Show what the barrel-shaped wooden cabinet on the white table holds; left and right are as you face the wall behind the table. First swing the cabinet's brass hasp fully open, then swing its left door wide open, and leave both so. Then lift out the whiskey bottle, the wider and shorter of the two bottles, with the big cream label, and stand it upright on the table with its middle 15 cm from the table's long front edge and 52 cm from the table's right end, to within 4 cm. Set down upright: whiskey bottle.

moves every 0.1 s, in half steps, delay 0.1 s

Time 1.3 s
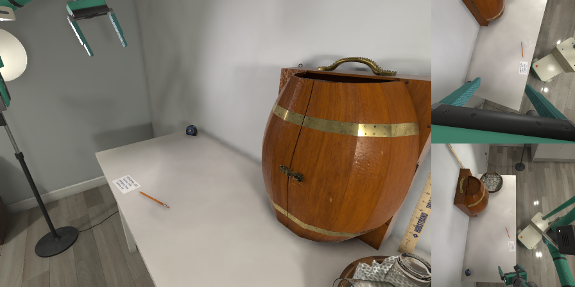C525 R394502480533595498429523433128e287477456

hold
R513502500503502500500
R531506499508504496500
R560510499515506494500
R587512497520508491500e544522545
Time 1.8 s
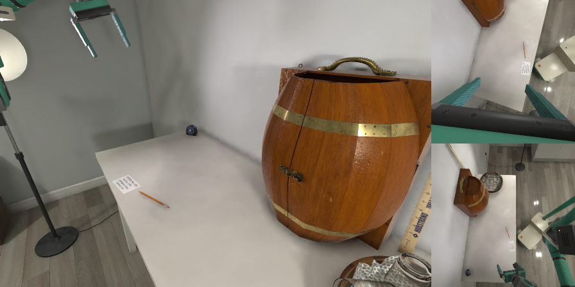C525 R401503480535594502428529437128e290477458

R612514494527510485500e556526555
R630512493532512482500e559508544
R641508489536514480500e564492535
R644504486537516476500e570500537
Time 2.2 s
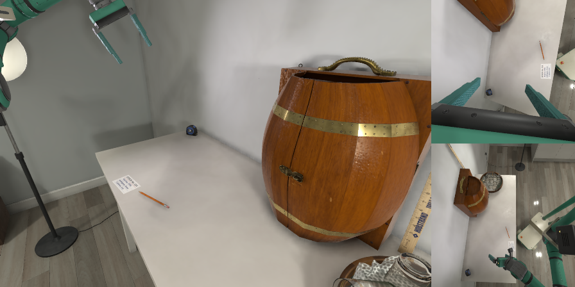C525 R429506477547586519428550453128e304479468

R643500483538518474500e582530552
R645500482541522474500e587536551
R645498477544526473500e584522539
R642496472547528473500e582520532
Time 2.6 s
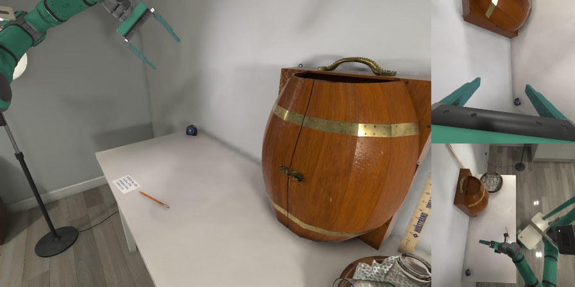C525 R460506472567567533435574484128e324483478

R640496465551532471500e585530531
R637494455555536469500e588542531
R633492442559540470500e589556529
R625492425562544473500e589566527
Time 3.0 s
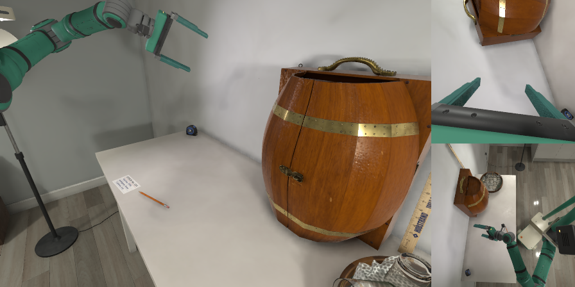C525 R491504462587535533454583532128e344491484

R613494406563548476500e584570520
R598496392563550476494e576568514
R585500379561552477500e568560508
R570506369559554480484e564544502
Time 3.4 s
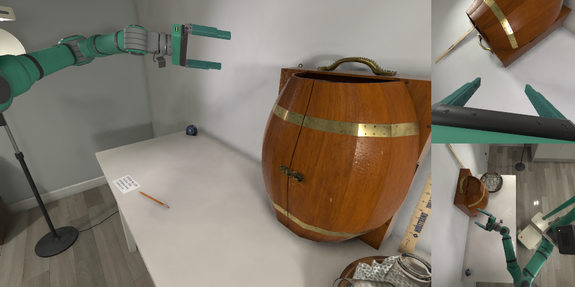C525 R512503437599508507490562578122e361504486

R557514364558554482500e559524496
R546520358558556485489e560504491
R534528356557558489500e562482486
R525536359557558492489e565458480
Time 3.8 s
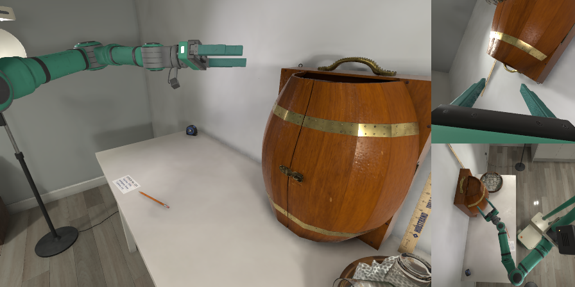C525 R522507405594501466533523592100e376505484

R517544366559558493500e569434471
R508550374561558497488
R501554386561558500500
R497556398562556503489
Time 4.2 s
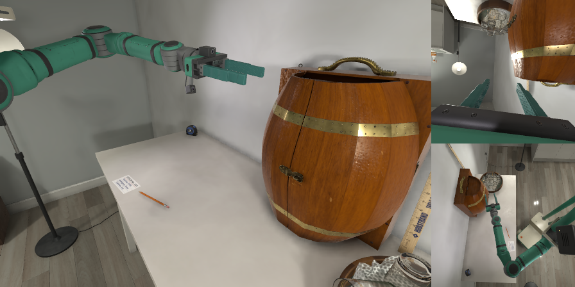C525 R524518377572521433570482569077e392489475

R494558414563554504500
R493556425563552504500
R496540451548536504500e562448434
R498516480523516503500e529500482
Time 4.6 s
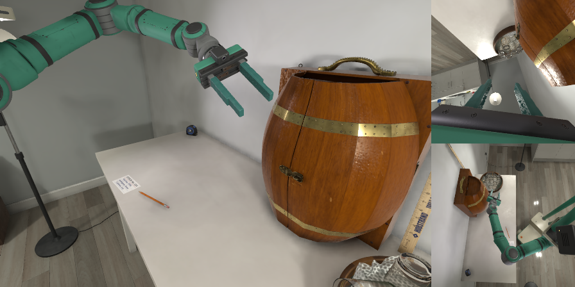C525 R522529360545553428588462527066e408472459

Re509530512
Re502540520
R500500500e504546521
Re505548519
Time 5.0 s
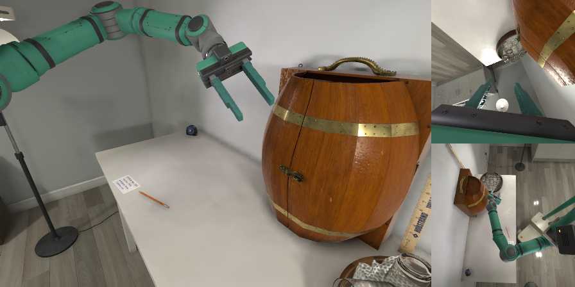C525 R522530360544555429589461525066e409480462

Re506550518
Re506554518
R500500500e508558516
Re510562513
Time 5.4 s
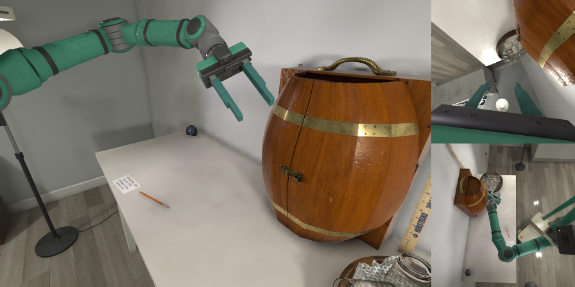C525 R522530360544555429589461525066e411492466

Re511564511
R502508494507504501489e522548497
R507532475534522502500e556494458
R514556460560536501489e586444417
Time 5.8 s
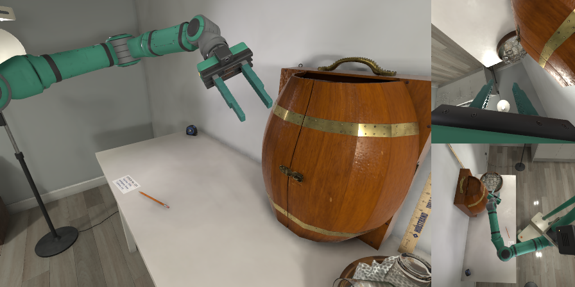C525 R523533358538563432590460514055e418500463

R524570460572538499500e594422391
R535574469578534495489e591422375
R547574473579528491500e584436365
R551572477580524486500e579464364
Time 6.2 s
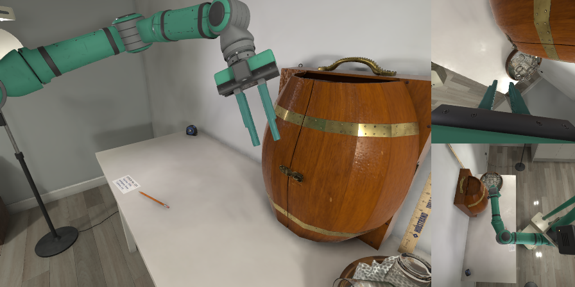C525 R530550350528590468586461467032e437485437

R553566478580520482500e574492365
R549556477577516480500e564500367
R533538478569510478500e547498379
R519520479556506481500e536510403
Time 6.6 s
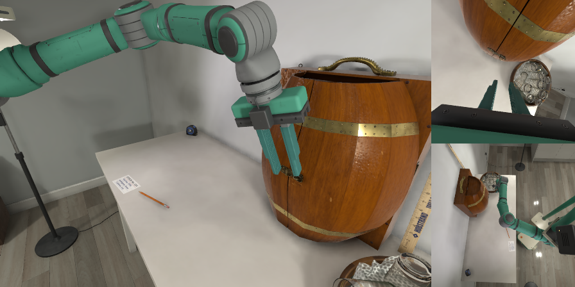C525 R540562345541590515575477438032e450485409

R508508486541502484500e523510429
R502502491524498489500
R498498496512498494500
hold
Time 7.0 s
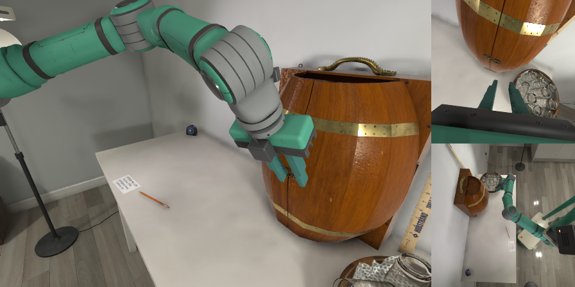C525 R541563343548581533573484434032e453486398

hold
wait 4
R504508511499500504500
R510518523497498510500
R519530538493496515500
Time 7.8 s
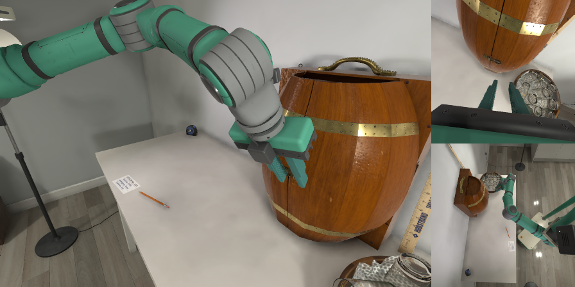C525 R541564344546582533574485434032e454488398

R523538549491496521500
R528542558490496525500
R527542557491494524500
R521536547492496519500
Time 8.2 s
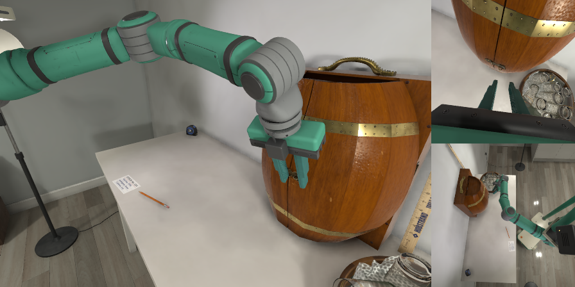C525 R547572355530591529578495438032e456497400

R516528535495498516500
R512518527
R506510518
R503502512
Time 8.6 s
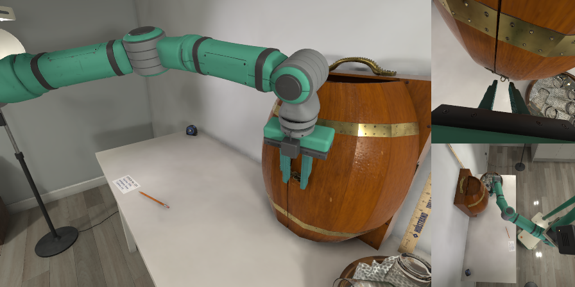C525 R550578362520594527579500439033e457502399

R499500512500496500500
R495500506500482500500
R494500501503470500500
R494500498503464500500
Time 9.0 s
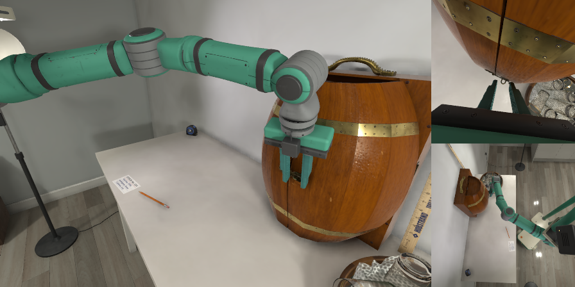C525 R551578363519594528584499445034e458502396

R494500498502462501500
R492500497502460501500
R490500497502462501500
R488500499502466501500
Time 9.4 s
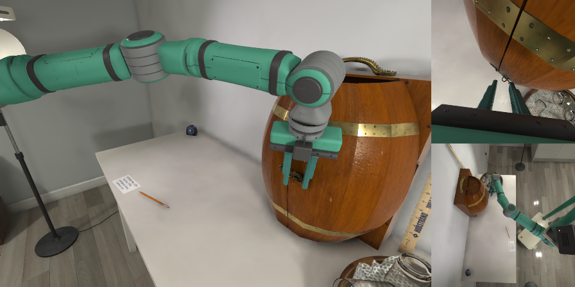C525 R550578361510594532595500470034e459505386

R487500500502470501500
R485500496500482500500
R483500499
R482498504502506501500
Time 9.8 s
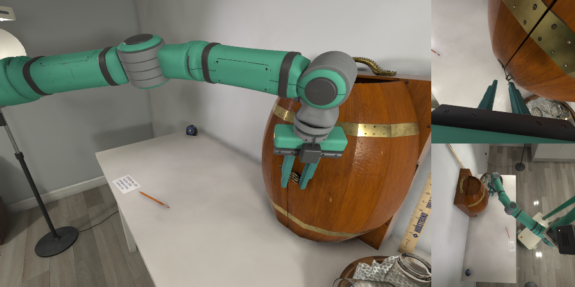C525 R547578360505594533599500486033e459506384

R479500507502518501500
R481500511500526500500
R483498515500532500491
R486498514502536501500
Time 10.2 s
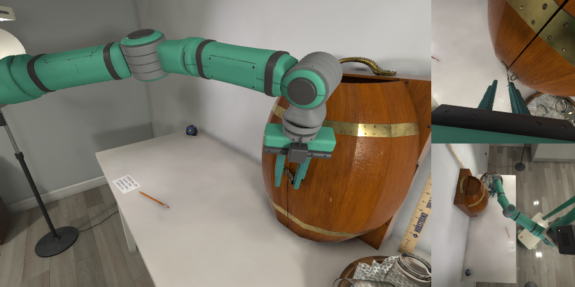C525 R544578362510594532596500471033e457502396

R492498514500538500484
R495500509500536500500
R497500508500536500493
R496500505500536500500
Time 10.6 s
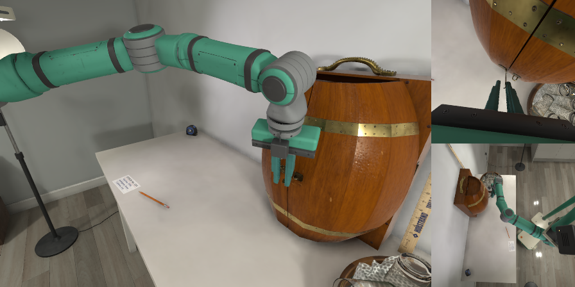C525 R543578364519594529584500446008e455499406

R495498506500536500492
R492500507502538501500
R490500510500538500500
R489500511500538500500
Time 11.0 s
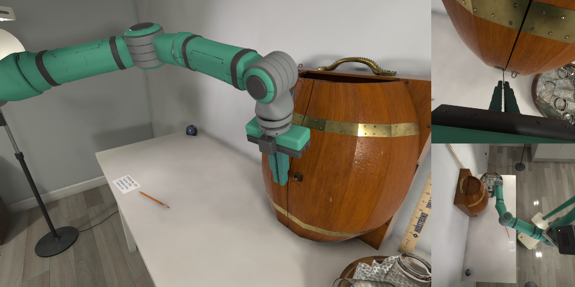C525 R542578365526594522565500424006e452497415

R489500511500538500500
R490500513500538500500
R490500515502538501500
R490500515502538501500
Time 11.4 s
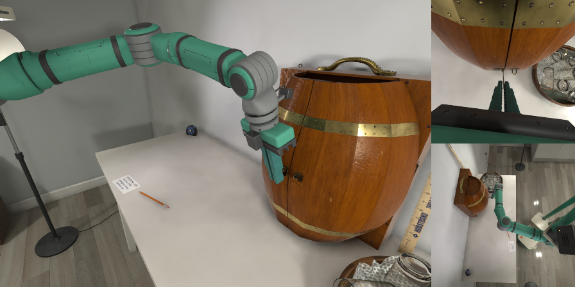C525 R540578367532594514540500408006e448497425

R493500515500538500500
R493500515499536502500
R493500515502534501500
R497500510500522500500
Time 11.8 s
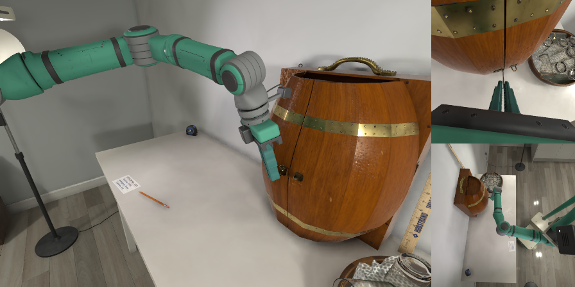C525 R538578370534594504512500401006e444498433

hold
hold
hold
hold
R486500504502504501500
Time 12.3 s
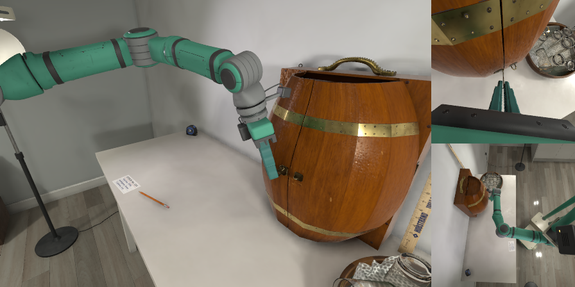C525 R538578370534594502506500400006e443499434

R471500510502510501500
R449498516500518500500
R437500522500524500500
R425500530500530500500
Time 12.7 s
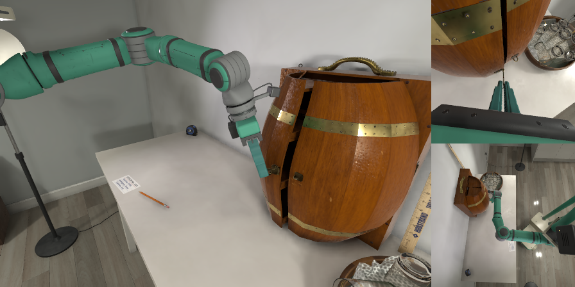C525 R529578373535594497492500400006e436498443

R419500538502534501500
R417500547502536501500
R418500552500536503500
R423500559500536503500
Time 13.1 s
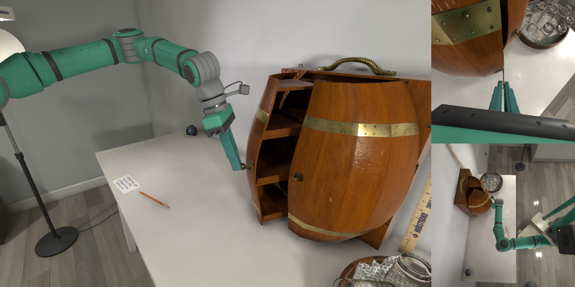C525 R511578383532594488466500406006e421498460

R428500563502536501500
R432500566500536500500
R436500572500536500500
R442500577502536501500
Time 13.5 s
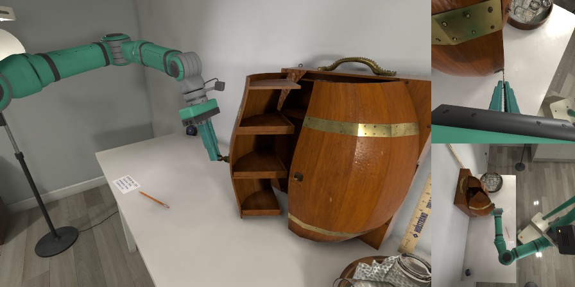C525 R497578398528594479441500419006e402502474

R448500579502536501500
R454500581500536500500
R460500586500536500500
R465500590503536500500
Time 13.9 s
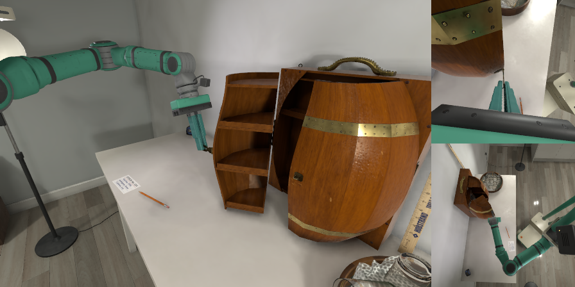C525 R487578416521594472421499439006e386508482

R471500592503536500500
R478500592500536500500
R485500593500536500500
R492500593503536500500
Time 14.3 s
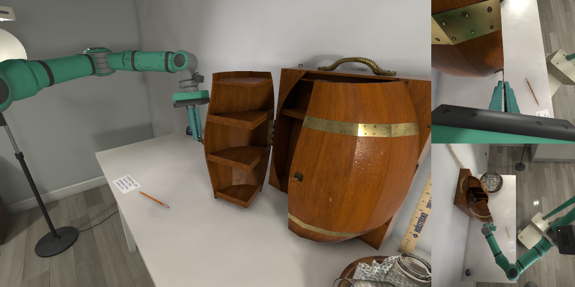C525 R482578437512594467407500464006e379513484

R500500594503536500500
R507500595501536498500
R512500594501536498500
R521500593503536500500
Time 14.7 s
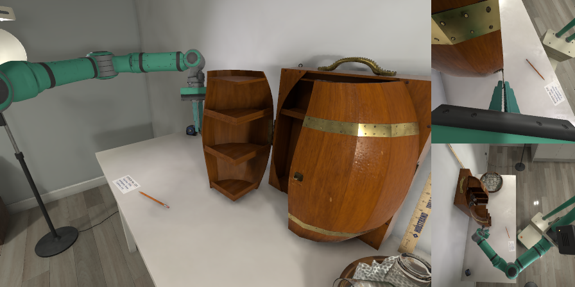C525 R483578457503594465400500492006e384516483

R528500591503536500500
R535500588503536500500
R538500584503534500500
R538500571504530498500
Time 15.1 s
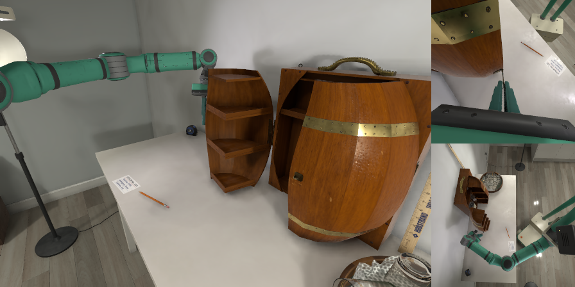C525 R490578477493593465402500520006e402516475

R532500556504524498500
R526500538503516500500
R517500524503510500500
R509500512
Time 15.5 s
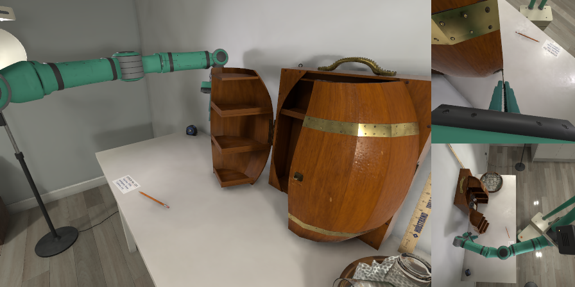C525 R496578485488594467406500533006e417515466

hold
hold
hold
R502500501
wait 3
R502500501501500498520
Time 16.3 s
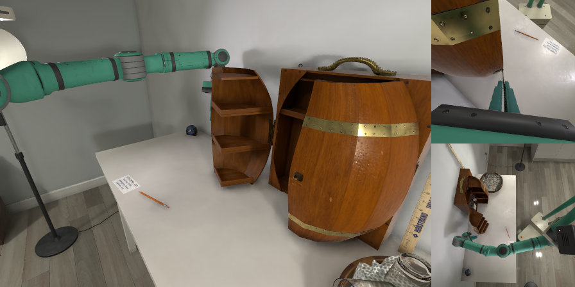C525 R496578486488594467406500533006e418515465

hold
hold
hold
R499498502
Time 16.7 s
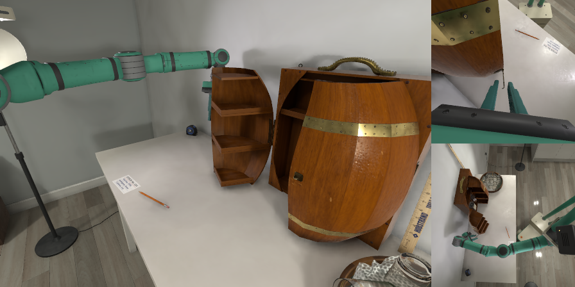C525 R496578486489594468406500533026e418515465

R498484506
R493466509500498500504
R481450508500492500500
R468444505502486501500
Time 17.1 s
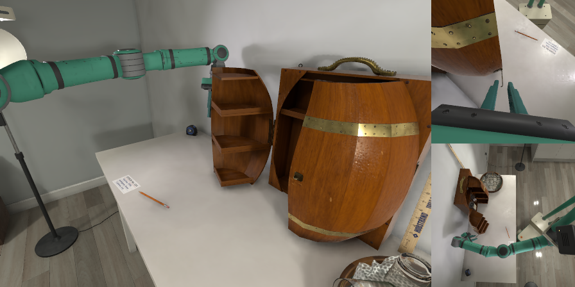C525 R494572488490594468405500531030e415512467

R455456492502478501500
R446476475502470501500
R438484469501464498500
R438482466501464498500
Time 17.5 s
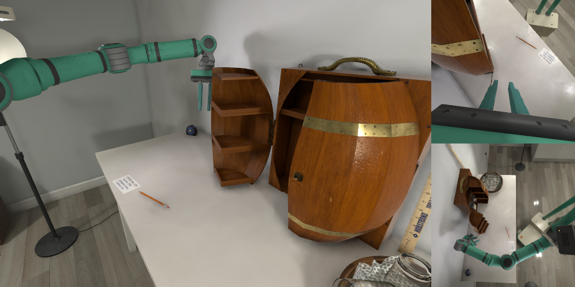C525 R483565484496595469400499510030e393508479

R436484468500464500500
R442484464500462500500
R449486462500462500500e409480515
R461490456500464500503
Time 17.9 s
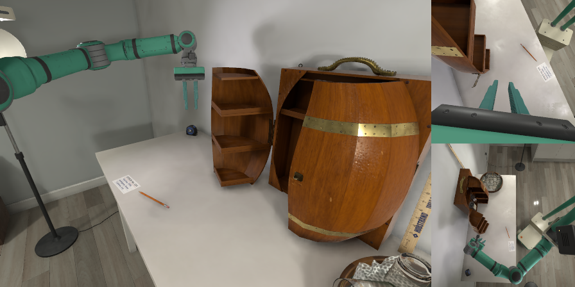C525 R470561476506596471402500481030e370504485

R474492449500464500500
R487494442498464499505
R503498431497464500500
R517500427497464500504
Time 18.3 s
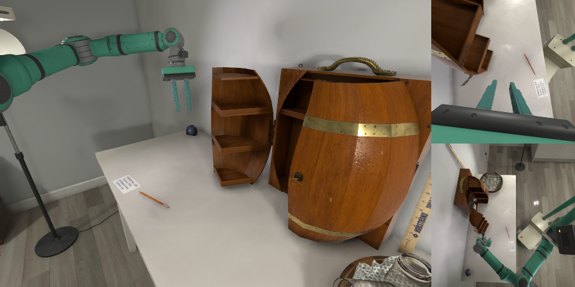C525 R466560463513596474411500455036e360500486

R530502420498464499500
R540506414498464499504
R545506411497464500500
R547506412496464499504
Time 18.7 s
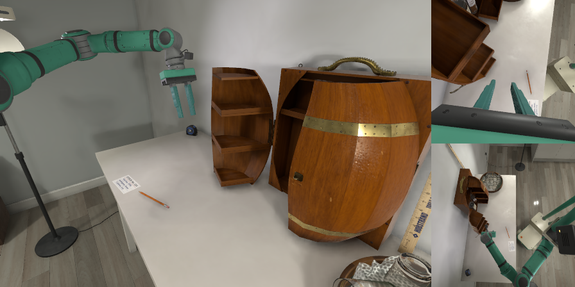C525 R474561444520595478427500432044e366495484

R547506412497464498500
R545506411498464499504
R545504411498464499500
R544506412498464499504e568474475
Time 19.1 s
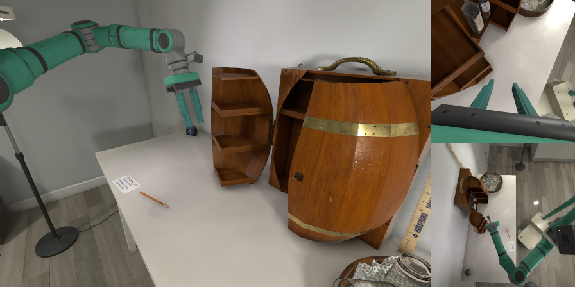C525 R484563424526595483448499415052e379487479

R546506416497464498500e573500479
R550506420498464496500e579516478
R557506431499464492500e578508472
R566508442499464489504
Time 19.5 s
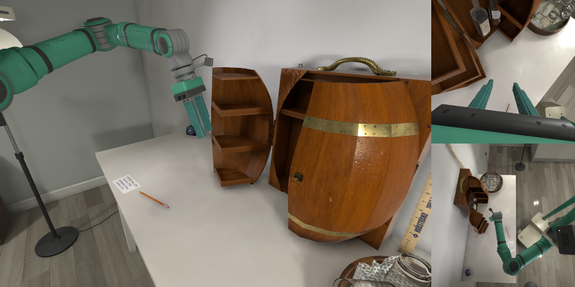C525 R495564407533594490473500404056e396487473

R573510463500468484500
R580510479502470478500
R585508496503472474500
R588508508504474472500
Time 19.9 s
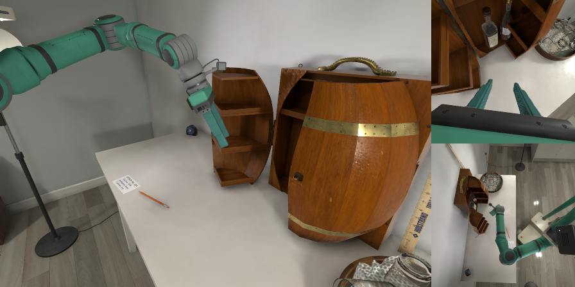C525 R512566401547588500497502400060e409487466

R588510518505476471500
R588508524505478471500
R590508525505478471500
R590508525506476469500
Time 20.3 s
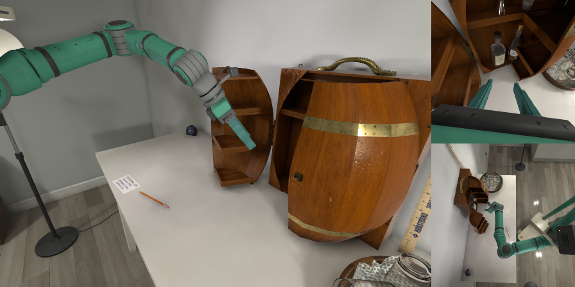C525 R532569404564576512515503401060e418494461

R587508525506476469500e548546474
R585508524506478469500e548548469
R580506525507478472500e546550468
R571504523505480474500e543548468
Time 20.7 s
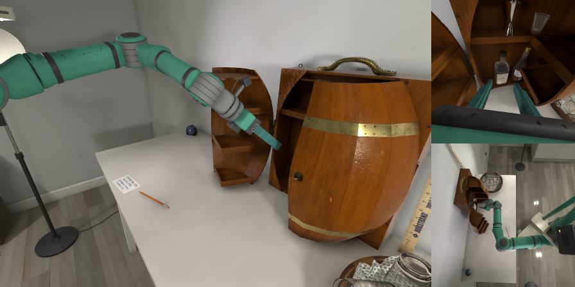C525 R551570408575560527532502405060e429504454

R554504519505486481500
R536504513503490487500
R518502509
hold
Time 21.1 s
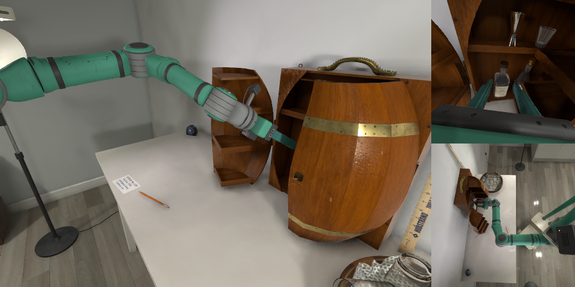C525 R560571410578552534540500408060e434510449

R500500503501500498500
hold
R499500502
hold
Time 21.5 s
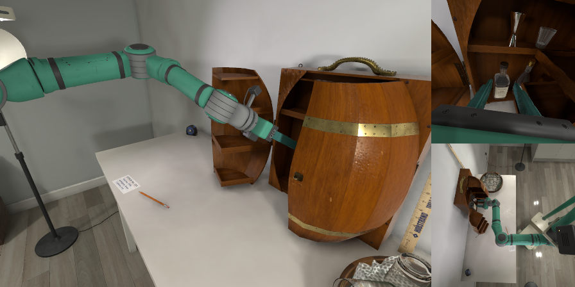C525 R560571411579551534540500408060e434510449

hold
R512504507
R527510514501498498500
R542516521
R556520526502498497500
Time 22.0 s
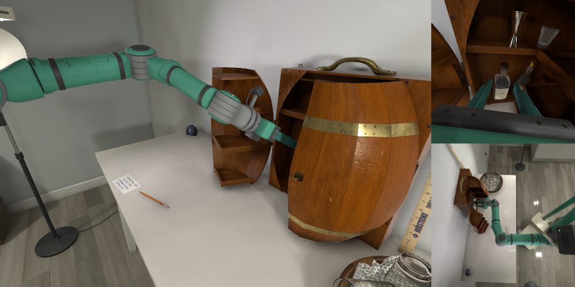C525 R564573412579551535541500409060e436513447

R559524529502498494500e524526473
R557522527
R544516522502500497500
R529512515
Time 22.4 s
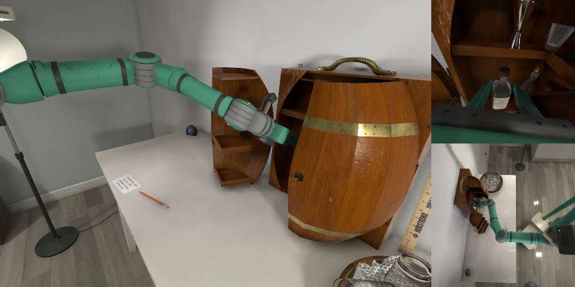C525 R577578418579549536542500409060e441518441

R513504506
hold
R500500500
hold
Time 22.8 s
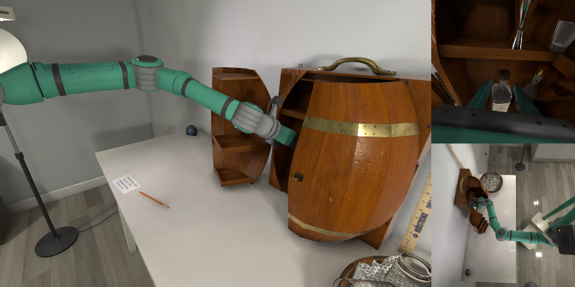C525 R579579419580548537542500409060e442519440

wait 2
R512506507498500499496
R526514513498500499490
R532520515500500500500
R536522516500500500496
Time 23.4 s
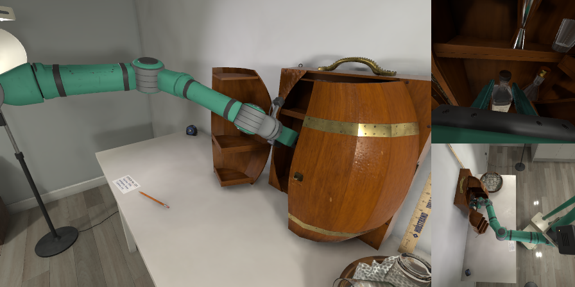C525 R583581421580548536542500409050e443522437

R533520516
R526514513
R514506508
hold
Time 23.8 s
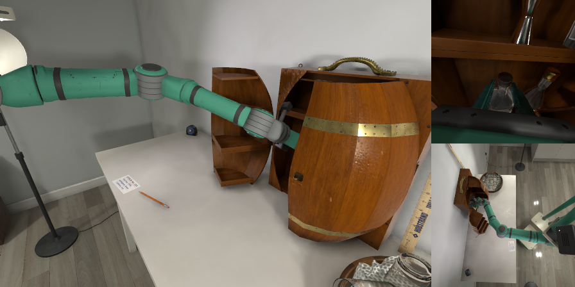C525 R590585424580548537542500409046e446526433

hold
R500500500500500500464
R500500500
hold
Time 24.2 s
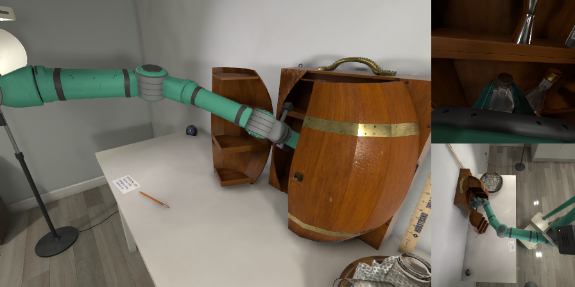C525 R590585424580548536542500409029e446526433

hold
R497496500
R496486499
R491474495e498478506
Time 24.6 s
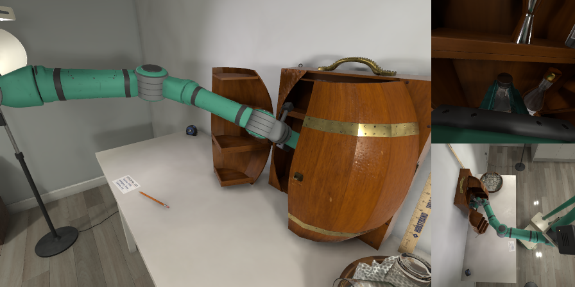C525 R590585424580548536542499409030e446526433

R484470488e494474511
R478480483501500498500
R483488486
hold
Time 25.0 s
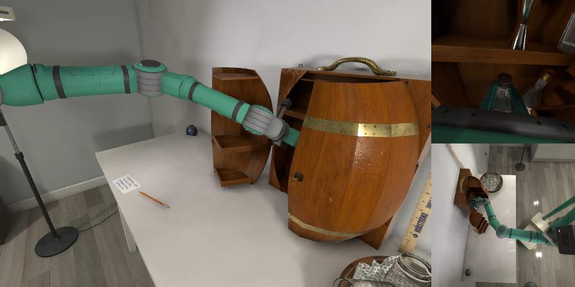C525 R586582421580548537542500409030e445522436

hold
hold
R500494500501500498500
hold
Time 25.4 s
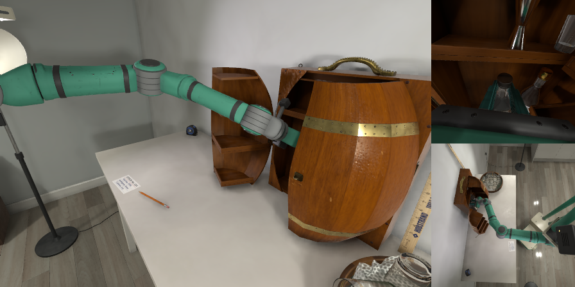C525 R586581421580548537542500409030e445522436

R492494497
R481494488
R469492478
R456492468
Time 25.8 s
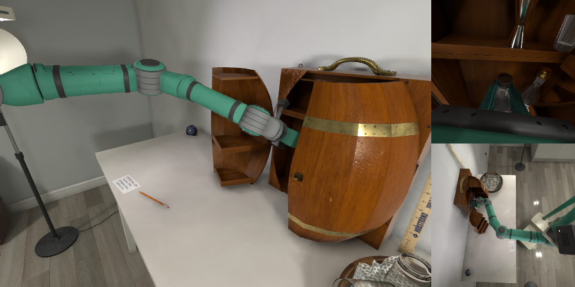C525 R583581420580548537542500409030e443521438

R446492462
R435492456e484484523
R428492449500498497500e486484517
R424492448498496499500e490488513
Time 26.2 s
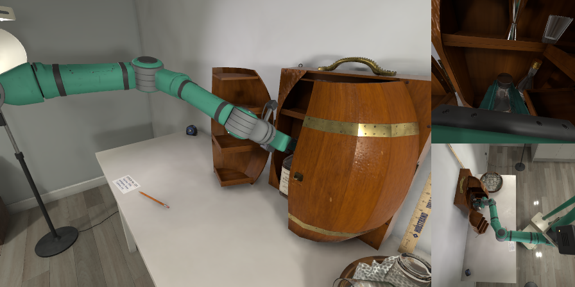C525 R570580411580547537542500409030e440519443

R422492444500496500500e495492506
R421490442500494500500e500494500
R419492441498492499500e505496494
R418492443500492497500e510498487
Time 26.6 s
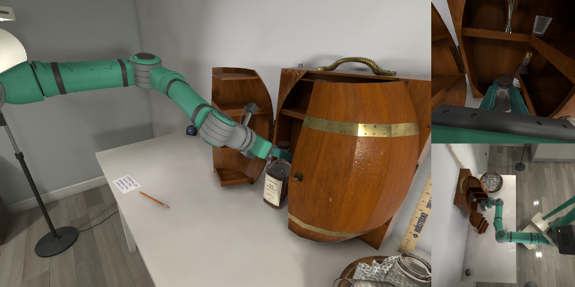C525 R553579399578548540546500411030e440517443

R417492440501492498500e512502484
R420494437500492500500e517496475
R425496431498496499500e523470465
R431496425500502497500e526448454
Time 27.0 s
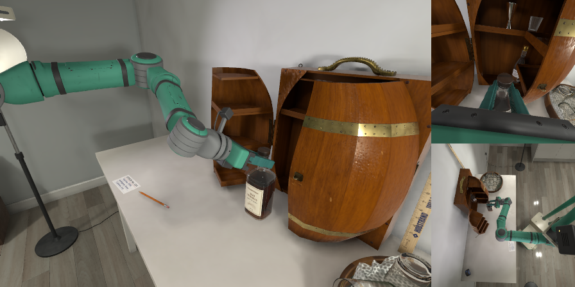C525 R535578386576548544550500414030e443514438

R439498419501508498500e528452448
R447502412500512500500e527456443
R455504406500518500500e527460440
R460504402500522500500e525478446
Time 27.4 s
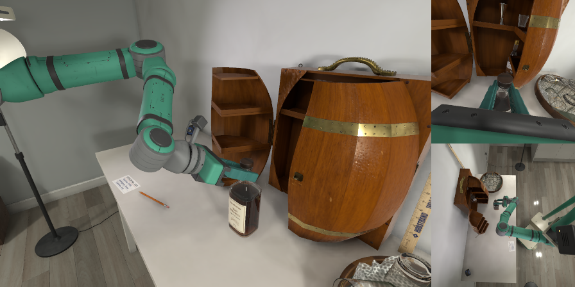C525 R522579368579547538543500410030e449505426

R462504403500522500500e523498452
R463504405501522498500e522506453
R466506414501520498500e519508456
R472510429500516500500e516510464
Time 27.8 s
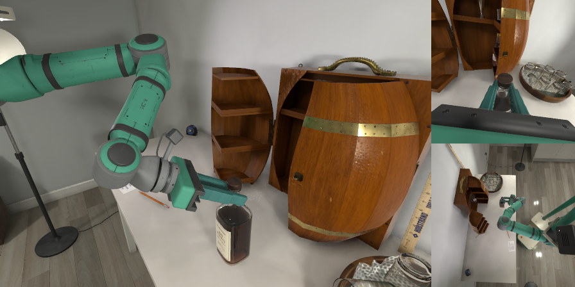C525 R513581347585547524528500404030e453505416

R482514452500512500500e511512473
R490520474e508516483
R495522493e505516491
R497520498e504514495
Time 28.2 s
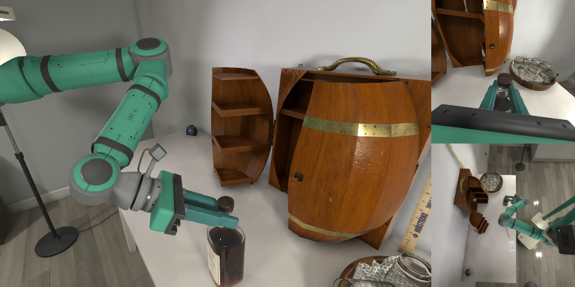C525 R509585338586547518521500402030e455509411

R499512502e501508498
R500502500e500502500
hold
hold
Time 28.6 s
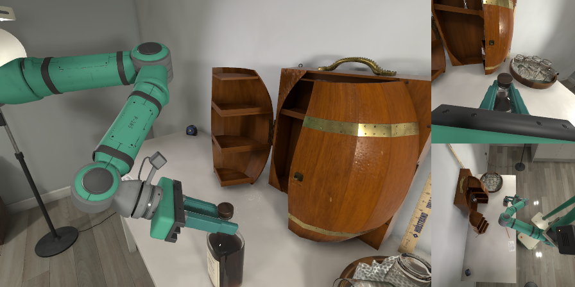C525 R509588338586547518521500402030e455510411

hold
hold
hold
R500504500500500500526
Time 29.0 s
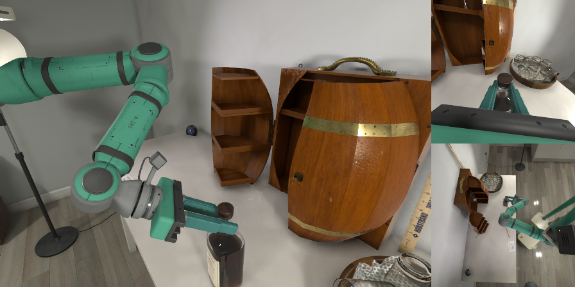C525 R509588338586547518521500402030e455510411

hold
hold
hold
R497498500500500500503
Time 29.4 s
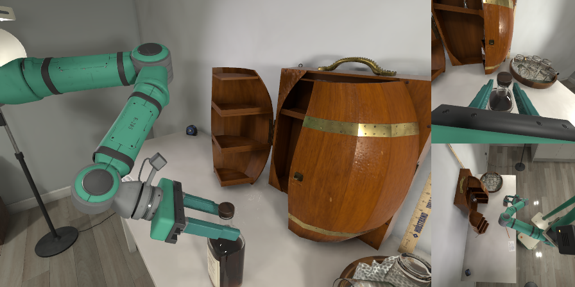C525 R509588338586547518521500402056e455511411

R490490500
R480480497500500500506e500480497
R468468492e500448480
R459458491500500503505e499438476
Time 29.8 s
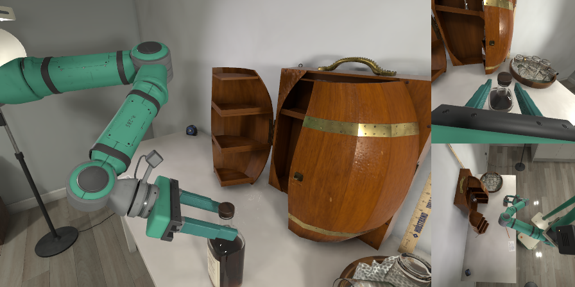C525 R506585337586547518521500402065e455505409

R455452490499502504500e495448491
R455446490499502507500
R460444489499504512500
R467448490498506516500
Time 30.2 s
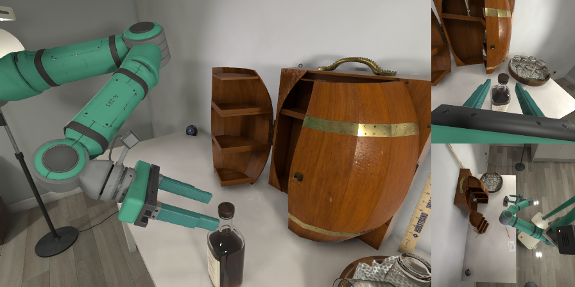C525 R496574335585551516519500402070e453495410

R478458495497506513500
R485472496498504509500e485470516
R493486499499502504500
hold
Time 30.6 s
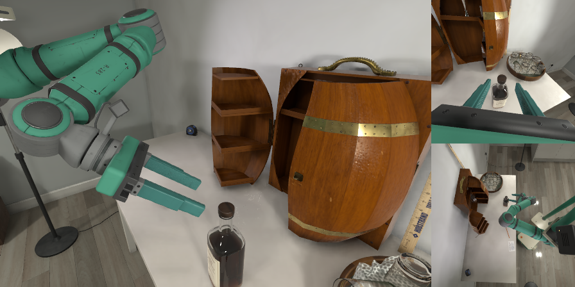C525 R492566334581558512515500401070e450488414

R500500500
hold
hold
hold
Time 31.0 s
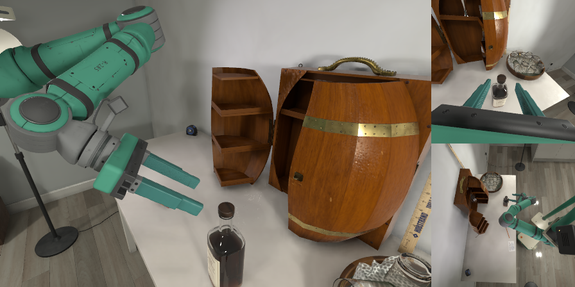C525 R491566334580558512515500401070e450488414

hold
hold
hold
hold
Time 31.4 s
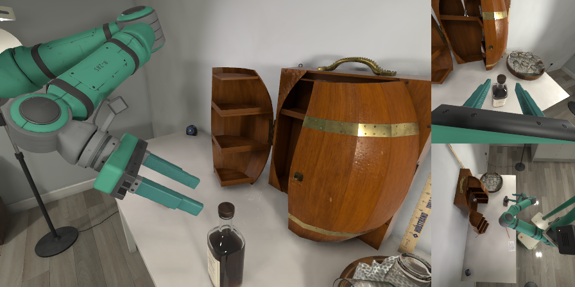C525 R491566334580558512515500401070e450488414

hold
hold
hold
hold
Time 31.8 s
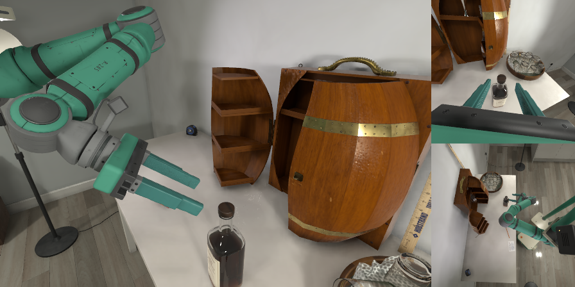C525 R491566334580558512515500401070e450488414

done
